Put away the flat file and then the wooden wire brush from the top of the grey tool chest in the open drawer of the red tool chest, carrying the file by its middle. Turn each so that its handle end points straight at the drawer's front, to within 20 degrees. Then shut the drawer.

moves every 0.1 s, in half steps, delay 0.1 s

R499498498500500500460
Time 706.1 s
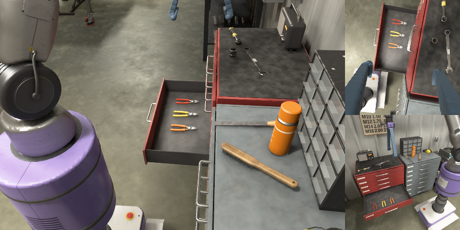C542 R520610514500600500600500491190e450471439

R502500492500504500460
R509504483500508500460
R518510464498516501460
R528518444498526501460
R534524431496532500460
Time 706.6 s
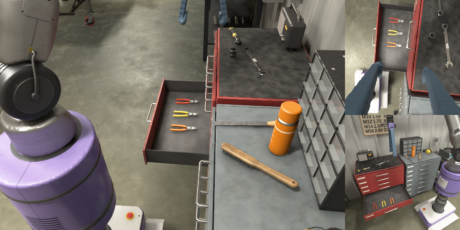C542 R523613509500600499598500482116e451471437

R537526425496534500460
R538528427496536500464
R538528427496536500500
R537526425494536501500
R537528425494536501500
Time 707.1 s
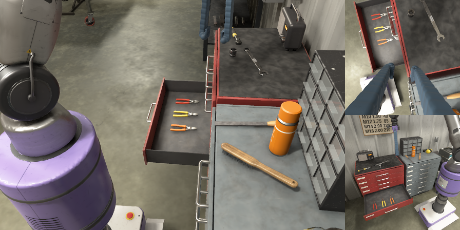C542 R533621490497600497587501451054e458471431

R537528425494536501500
R537528425496536500500
R537528425496536500500
R537528425495534503500
R540530426495536503500
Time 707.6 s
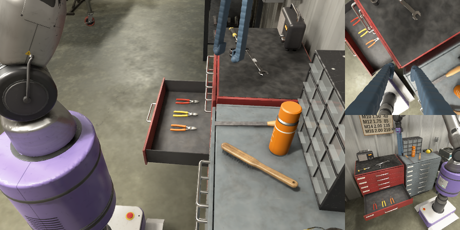C542 R543629470493600495566501425054e467474426

R540530426497536502500
R537530425496536500500
R535530426496534500500
R536532428497534502500
R540532426497536502500
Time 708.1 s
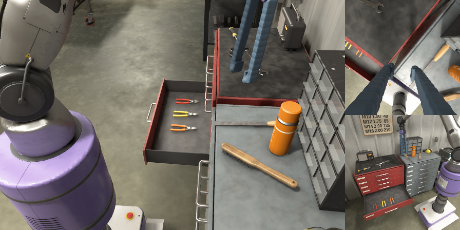C542 R553638450488599496537501407054e478479418

R539534424497536502500
R535538426498536504500
R536542428498536504500
R538548427498534501500
R531552438498528501500
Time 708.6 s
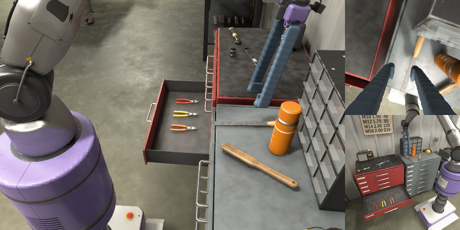C542 R564649430483599500504501400054e491487408

R521554457497520499500
R514548476497512499500
R506534490
R501516497499502498500
R499504498
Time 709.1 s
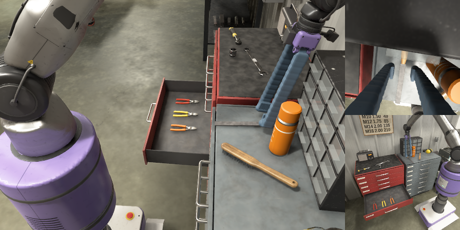C542 R568661422482598502490500400054e501494403

hold
hold
hold
hold
hold
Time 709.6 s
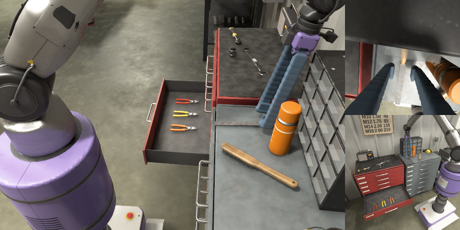C542 R568661422482598502490500401054e501494403

R500496500
hold
hold
hold
R497500499
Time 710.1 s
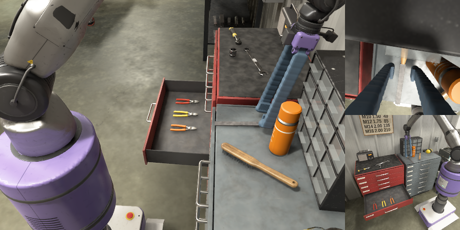C542 R568661422483598502490500401054e501494403

R496504500
R494506501
R494508501
R496508500
R496508500500502500500
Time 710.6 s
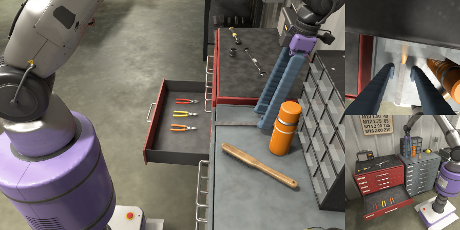C542 R567663422482598502490500401054e501494403

R496508500
R497508499
R500510500
R500510500
R500510500
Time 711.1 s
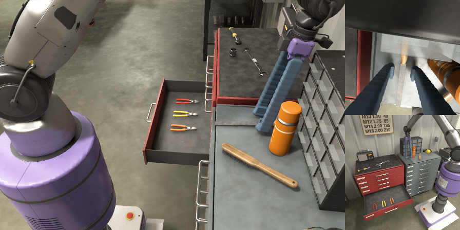C542 R567666422483598502489500401054e502495404

R499510498
R499510498
R499508498
R500508500
R500498500
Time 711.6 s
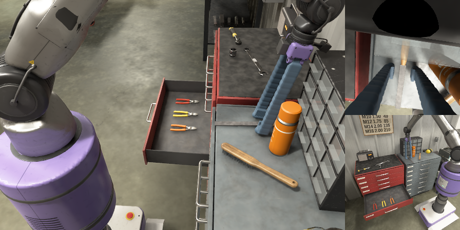C542 R567669422483598502489500401054e503497404

hold
hold
hold
hold
hold
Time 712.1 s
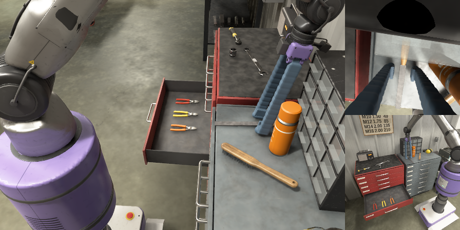C542 R567669422483598502489500401054e503497404

R500498500500500500490
R500498500500500500490
R500498500500500500490
R499498498500500500460
R499498498500500500460
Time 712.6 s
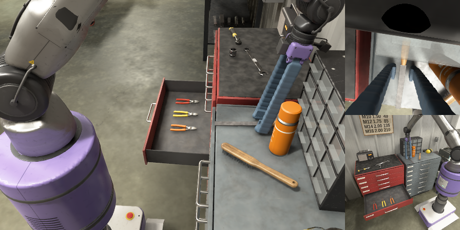C542 R567669422483598502489500401038e503497404

R500498500500500500472
hold
hold
hold
hold
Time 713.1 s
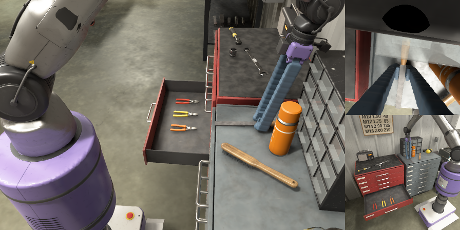C542 R567669422483598502489500401019e503497404

R488486500
R473472502500498500500
R451454511499494498500
R431442520499488498500
R414444532500478500500
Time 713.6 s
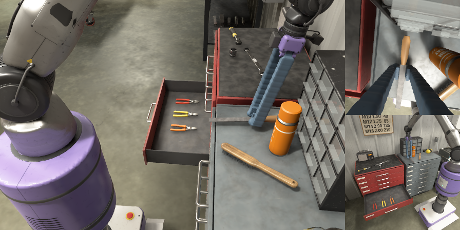C542 R559663424484599501492500400019e497491404

R410454544501470502500
R408468552499464503500
R409478558499458503500
R409486563501454502500
R411492562503454501500
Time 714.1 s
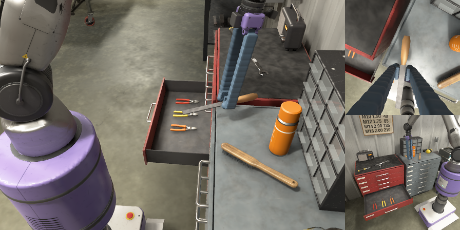C542 R535654437486599495524499403019e477477412

R413500565503452501500
R414506567503450501500
R418516569504448502500
R421526570504448502500
R429538568504450502500
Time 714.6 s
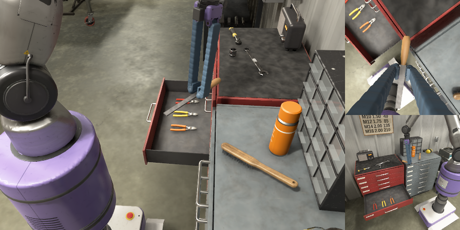C542 R512656455491599490566498425019e462471424

R435550566504450502500
R444562566504450502500
R453570562504450502500
R459578561502450503500
R465582558502452503500
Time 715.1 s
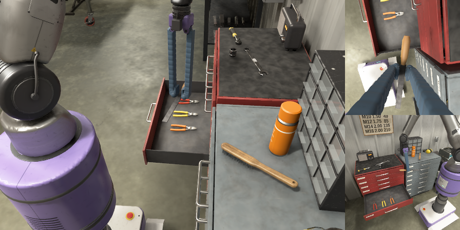C542 R496673473496599486593499464019e458477442

R471586557504454502500
R474588555504454500500
R476590554503454501500
R479590552503454501500
R484592551503454501500
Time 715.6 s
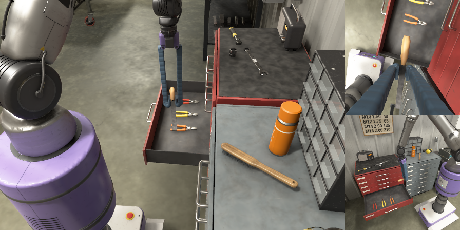C542 R489695486501599485600500503019e461493466

R483592550503454501500
R486592548503454501500
R491596547504452500500
R495594542503454498500
R499588538503456498500
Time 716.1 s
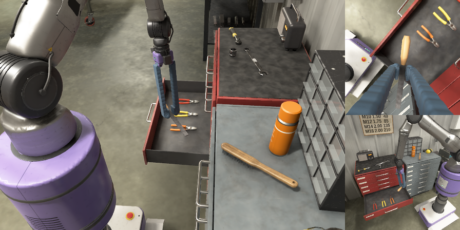C542 R484724501507599486587501550019e461514486

R501574530502462499500
R506558522503468501500
R504538514503478501500
R504520507502488499500
R503506505502494499500
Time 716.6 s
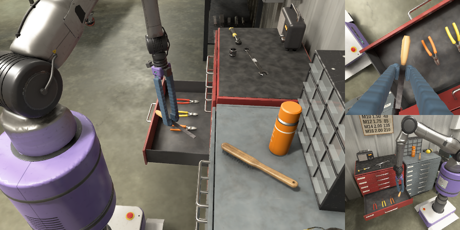C542 R485741507511599488570501572019e462531497

hold
hold
hold
hold
hold
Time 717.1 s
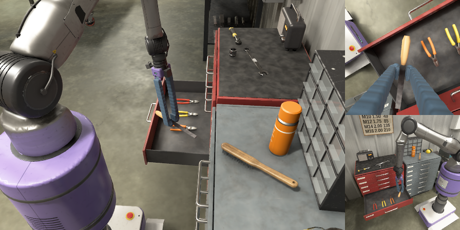C542 R485742508511599489568500574019e462532498

R501496497
hold
hold
hold
R501508502500494500500
R503522505500486500500
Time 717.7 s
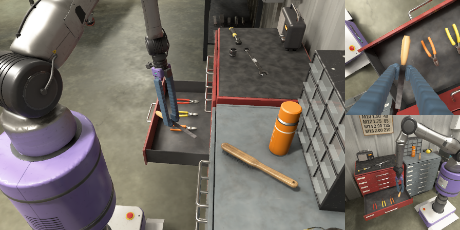C542 R485742508511599489568500574019e462532498

R507542512502476499500
R510558517502466499500
R511566519501464497500
R512564521501464497500
R512560521502466499500
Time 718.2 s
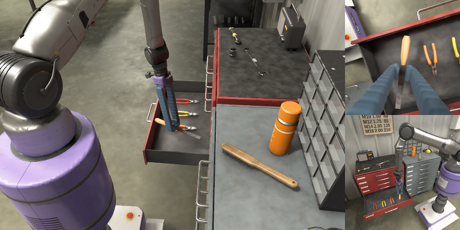C542 R487756511514599491549501587019e464545503

R512558521502468499500
R511554519502472499500
R510554517502474499500
R509552516503478501500
R507548512503484501500
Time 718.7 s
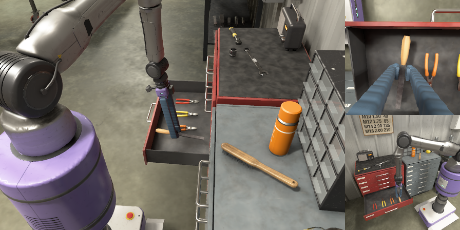C542 R490773515517598495522501598019e466561507

R505538509502490499500
R503526505
R502512503
hold
R499494498501498502500
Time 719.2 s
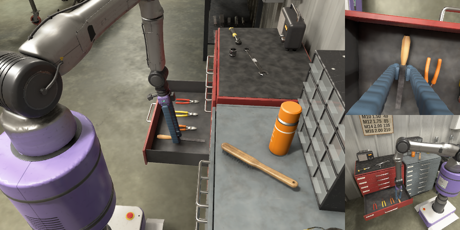C542 R491783517518598497514500599019e467571509

R499494498
hold
R499498498
R499500498
R499504498
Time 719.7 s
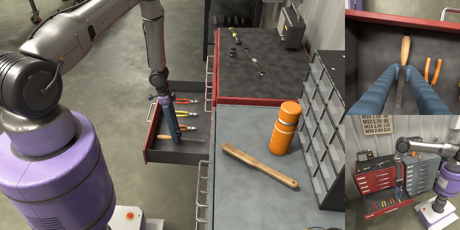C542 R491783517517599498513500599019e467571508

R500508500
R500508500
R500506500
R500506500
R500508500
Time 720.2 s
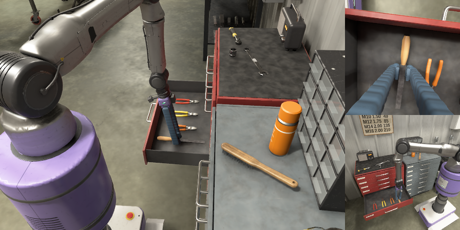C542 R491786517517599498513500599019e468574509

R500496500
hold
hold
hold
hold
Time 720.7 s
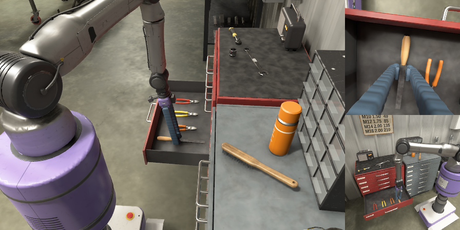C542 R491786517517599498513500599019e468574509

hold
R500496500500500500535
hold
hold
R501498497
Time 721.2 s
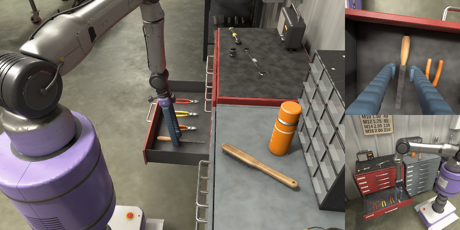C542 R491786518517599498513500599054e467574509

hold
hold
hold
hold
R499480498
R500460496500502500500
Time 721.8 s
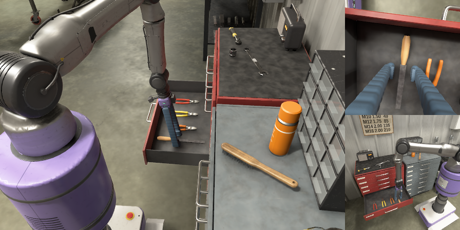C542 R491786517517599498513500599054e468574509

R498430485
R498410469500502500500
R498398457499504498500
R498400445497506499500
R497404437497508499500
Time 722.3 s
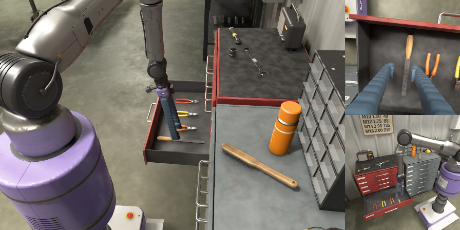C542 R491765511518598498516499599054e467555505

R497404432498508501500
R496406430498506501500
R497408428496506500500
R498412427496508500500
R497410428497508499500
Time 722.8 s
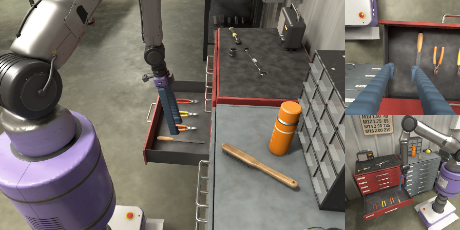C542 R491739495518598497522499598054e468530492

R497412428497508499500
R497412428497508499500
R498412427496508500500
R498412427496508500500
R498414427497508502500
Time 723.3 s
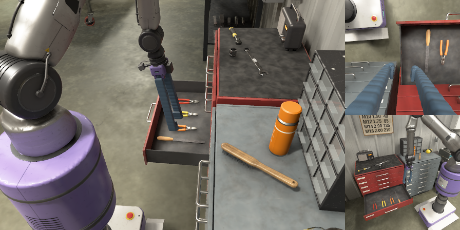C542 R491714477518598496528499596054e467505475

R498418427498506501500
R499422428498506501500
R500424433497506499500
R503432438496506500500
R504440440497506502500
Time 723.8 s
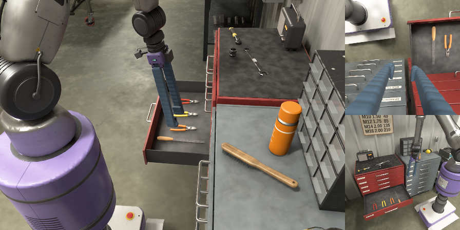C542 R492692459517598496534498594054e461483451

R504444444497506502500
R507444445498506501500
R508446447498506501500
R511446445498506504500
R511444440498506504500
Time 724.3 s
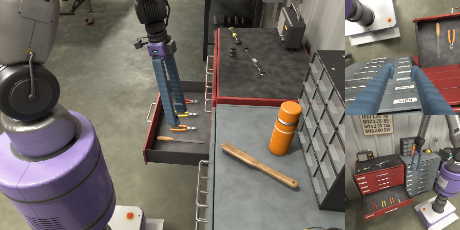C542 R494677445515599495539499592054e454470431

R519438433499506503500
R525436425499506503500
R534440420498508504500
R543444416499510505500
R553450413500510504500
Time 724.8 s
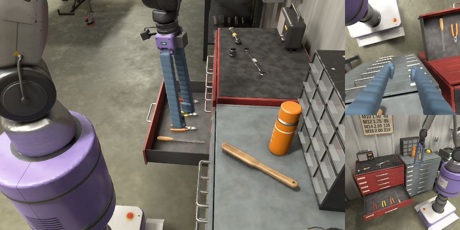C542 R500662425511599496545499590054e446461410

R558458410499510503500
R562466412497512502500
R568470414495512503500
R571476412498510504500
R574480412498510504500
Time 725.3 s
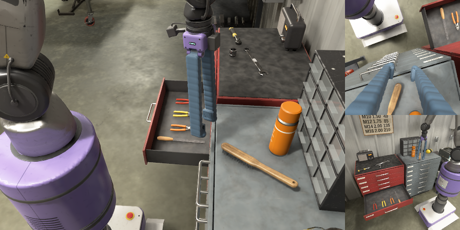C542 R517652403506600498553498585054e447459394

R575482414497512502500
R577484418497512502500
R579488418497512502500
R582494422498512501500
R585500431498512501500
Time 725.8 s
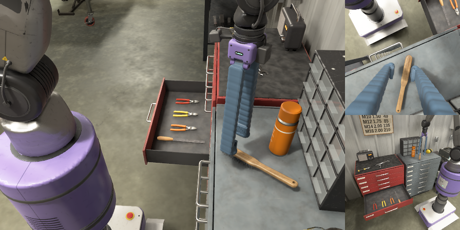C542 R537648381501600500562499578054e459464384

R588506441498510501500
R577522457498508501500
R556536474497506499500
R531536489498504497500
R512530497
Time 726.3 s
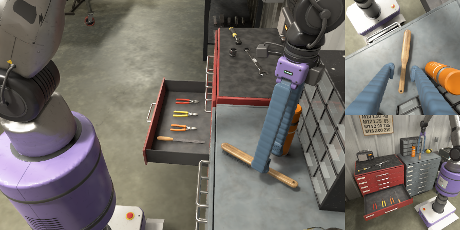C542 R556653369498600501568501573054e478474376

R502516499
hold
hold
hold
hold
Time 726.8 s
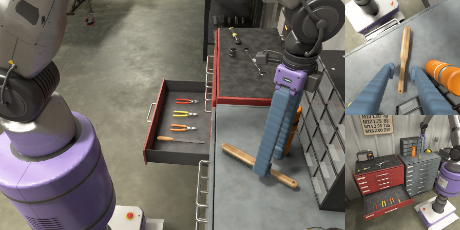C542 R557657369500600500568500573054e480476376

hold
hold
R498498501
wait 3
R499512503
R498526504
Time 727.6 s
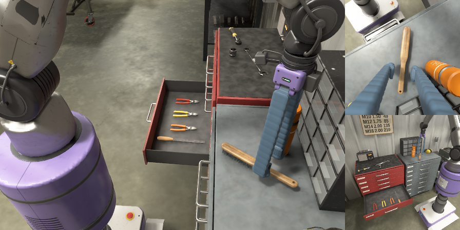C542 R557657369500600500568500573054e480475376

R499536505500498500500
R499536505
R496532505500498500500
R498524504
R499512503
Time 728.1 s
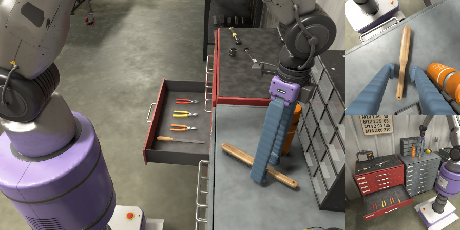C542 R557666370500600500568500574054e485479376

R498502501
hold
hold
R500498500500500500460
R500498500500500500460
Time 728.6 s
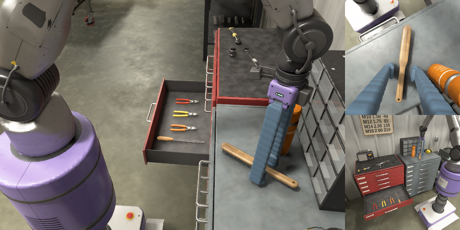C542 R556667371500600500567500574054e486480376

R500498500500500500460
R500498500500500500464
hold
hold
hold
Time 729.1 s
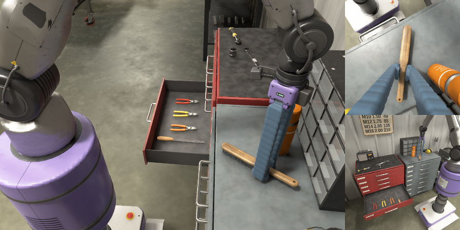C542 R556667371500600500567500574016e486480376

hold
R500480500
R497460502
R487436510500504500500
R475426521500510500500
R454434541501520502500
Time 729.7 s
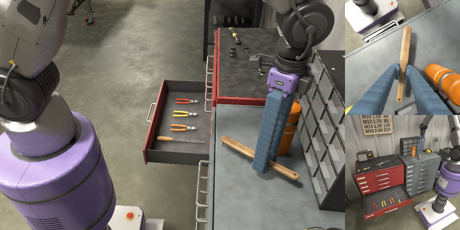C542 R555660371500600500568500573016e481476377

R436452556501528502500
R424474568501532502500
R417488572502534503500
R416498575502534503500
R416502575503536505500
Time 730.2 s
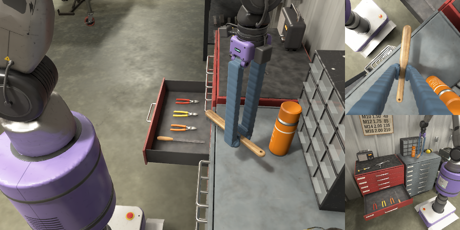C542 R536650388502600499586499551016e462465386

R416508578505536504500
R417514577504538502500
R418518578504538502500
R421520579505538504500
R425528577505538504500
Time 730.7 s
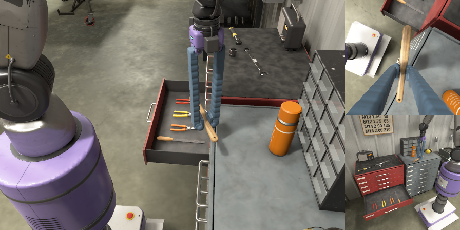C542 R514653409502600498598499519016e451460395

R429534577505538504500
R435540578505538504500
R444548577504540502500
R452558577505540501500
R460566574505538501500
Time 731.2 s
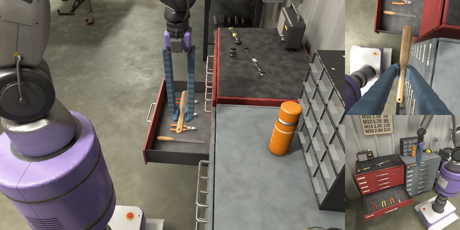C542 R496664430501600498598498482016e450462408

R470572571506538503500
R476580570505538504500
R482584568504538502500
R487588568504538500500
R490590566504538500500
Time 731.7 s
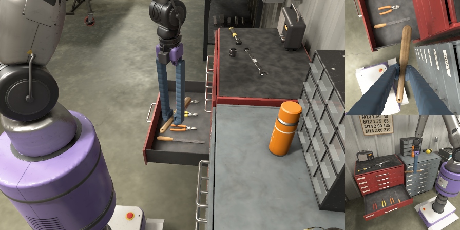C542 R489686449500600498586499449016e464474430

R495592566504538500500
R495592566503538501500
R496592565502536499500
R497590562502536499500
R500592563502536496500
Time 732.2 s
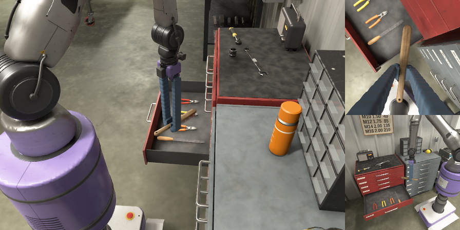C542 R487708464499600499566500425016e477496455

R503590563502536496500
R504584562502534499500
R505574553502530499500
R507560543503524498500
R506540529503518498500
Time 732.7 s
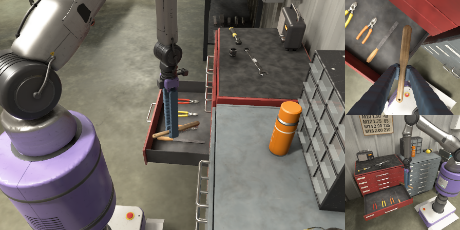C542 R486735481499600498537499407016e482520475

R503522517503510498500
R501508506
R498500501
hold
hold
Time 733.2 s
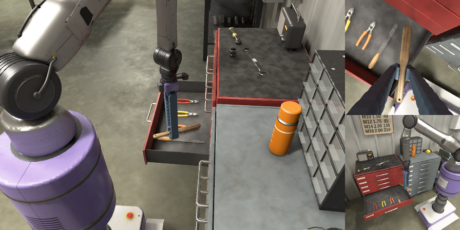C542 R486740484500600500531500405016e483526480

hold
R502496499
hold
R503496498
hold
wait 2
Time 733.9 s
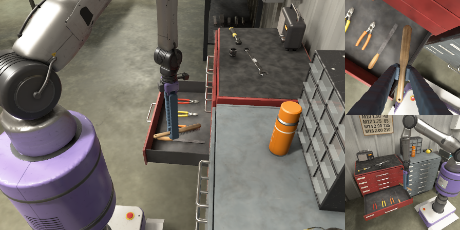C542 R486740484500600500531500405016e483526479

R499508505500506500500
R498524513500510500500
R498546524500516500500
R498560529502522499500
R499564531503524498500
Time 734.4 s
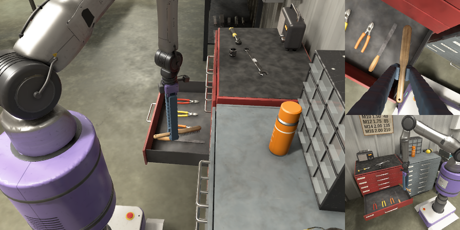C542 R486746487500600499524499403016e483532483

R498564529503522498500
R498560524502520499500
R500558519502520499500
R499556514503520498500
R498556513503520498500
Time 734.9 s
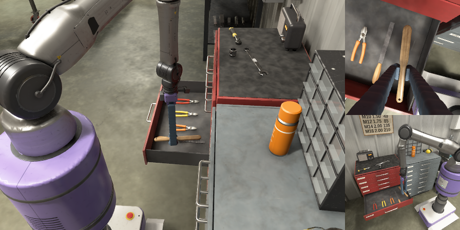C542 R486764494499600499504499400016e484550491

R499554510502518499500
R501552509502514499500
R499548505502510499500
R497544502502508499500
R499532503
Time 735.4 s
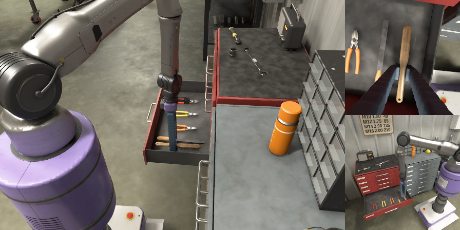C542 R485779497499600500488499401016e485565495

R499520498
R499506498
hold
hold
hold
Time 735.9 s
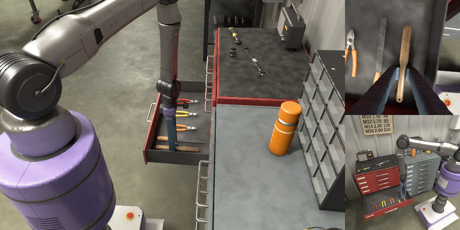C542 R485784497501600500487500401016e485571497

R502498499498500501538
hold
hold
R499498498
hold
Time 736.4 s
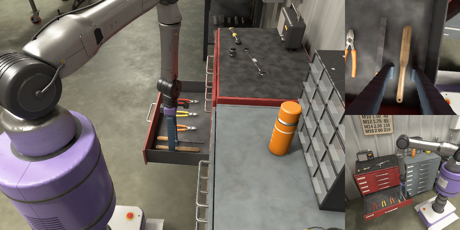C542 R485785497500600500487500401054e485571497

hold
hold
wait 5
R498482501
R496462505
R488436519
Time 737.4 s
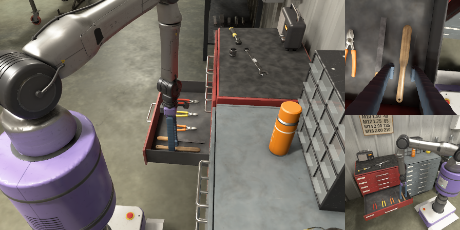C542 R485785497500600499487500401054e485570497

R478418534
R469420546
R464434549
R471456541
R476470530
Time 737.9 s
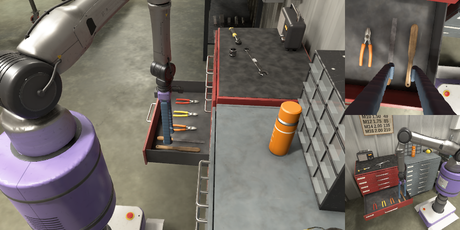C542 R479766507501600500487500401054e474552499

R475474533
R470472539
R460470547499500498500
R453468554
R446474555499500494500
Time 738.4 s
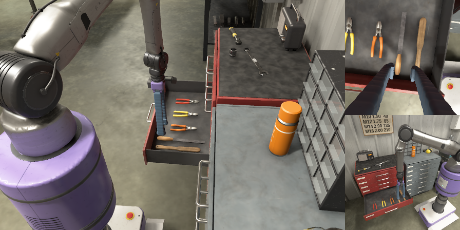C542 R470759516500600500487500401054e464546503

R445482556
R436486561500502493500
R428494570499500491500
R428506570499500491500
R430518574501500490500
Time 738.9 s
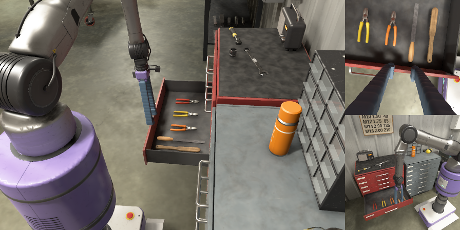C542 R454755533506600498487499401054e441544512

R431530576500500488500
R442542578500500488500
R458550571501500490500
R482556557502500492500
R500552539503500494500
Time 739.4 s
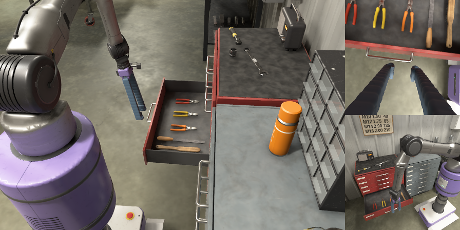C542 R438765552517599496486498401054e417558522

R506540522
R505522509
R503508501
hold
hold
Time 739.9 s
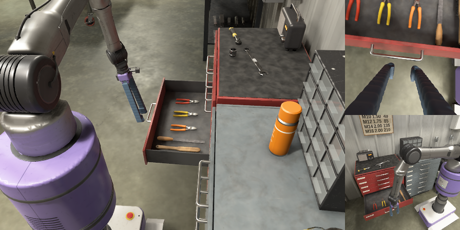C542 R438775558520598496486499401054e414569525

hold
R512496497
R525496495501500497500
R534496494
R538496494
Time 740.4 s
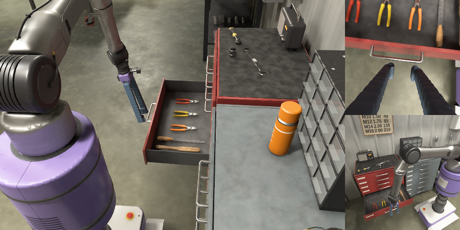C542 R440775558520598497486500401054e416569525

R549496492499500498500
R560496492500500496500
R573496490500500496500
R583494488500500496500
R594494486499500494500
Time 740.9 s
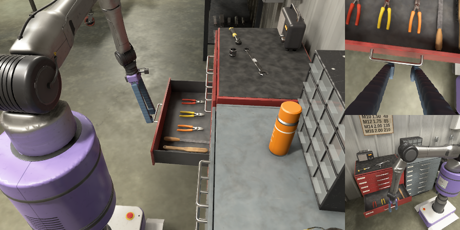C542 R452775556522597497486500401054e425569523

R594494486499500494500
R594494486500500493500
R594494486500500493500
R591494486499500494500
R594494486499500494500
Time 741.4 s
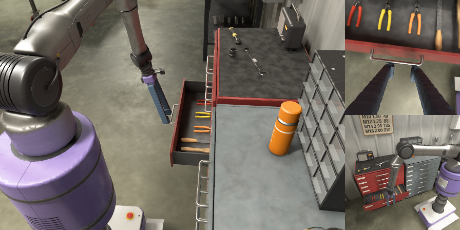C542 R479775552527596496487500401054e441571520

R594494486499500494500
R591494486500500493500
R588494488500500493500
R583494488499500494500
R576496490499500494500
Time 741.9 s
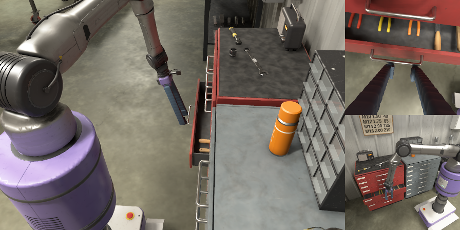C542 R502774549531595496486500401054e455574515

R564496490
R550496491500500496500
R540496493
R526496496501500497500
R515496498
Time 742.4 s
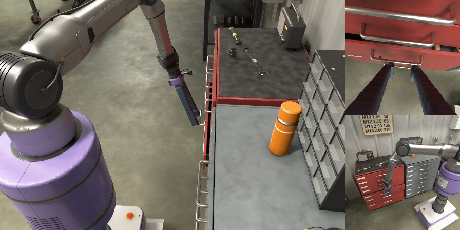C542 R520774547534594495486499401054e464577511

R506496499
hold
hold
R502494499
R506494499
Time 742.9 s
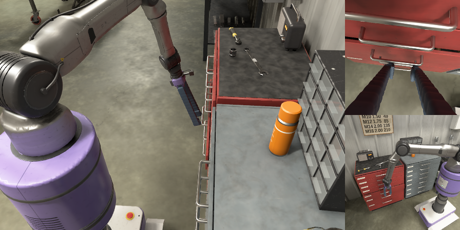C542 R522774547535594495486500401054e465577511

R511494498
R512494497
R512496497
R512496497
R512496497
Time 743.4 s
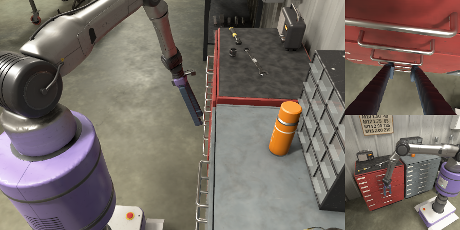C542 R524774546534594495486500401054e467577510

R512496497
R512496497
R514496496
R500496500
hold
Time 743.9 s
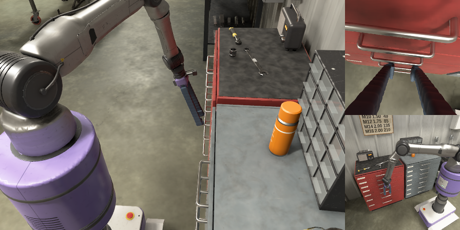C542 R526774546534594495487500401054e468578509

hold
R501498497
hold
hold
R488490500500500500540
R470482501500500500540
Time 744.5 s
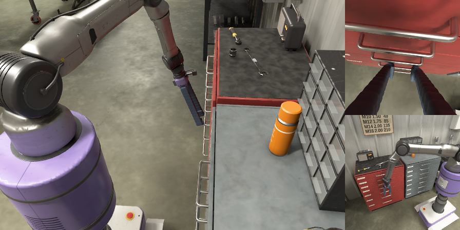C542 R526774546535594495486500401054e468578509

R444472507500500500540
R424464510500500500540
R420462510500500500540
R430466507500502500540
R453478502498502501540
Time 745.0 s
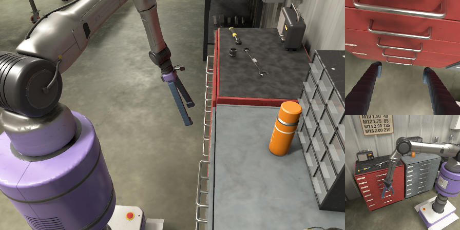C542 R509766549536593496487501401141e457569513

R472484503498500501538
R486492499
R495494499499500503500
R499496498
hold
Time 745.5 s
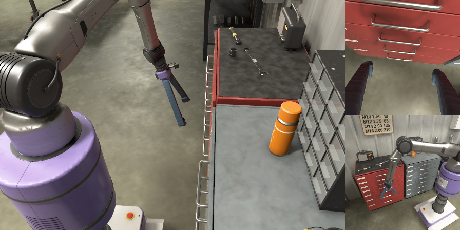C542 R504764549535594495487500401189e452565515

hold
hold
hold
hold
hold
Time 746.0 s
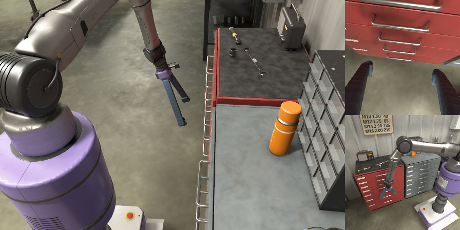C542 R504764549535594495486500401189e452565515

hold
hold
hold
hold
hold
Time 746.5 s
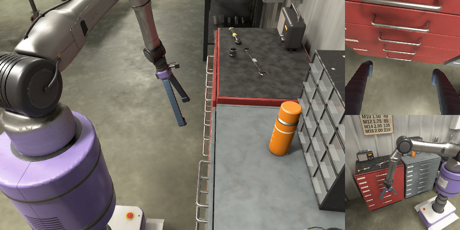C542 R504764549535594495487500401189e452565515

done
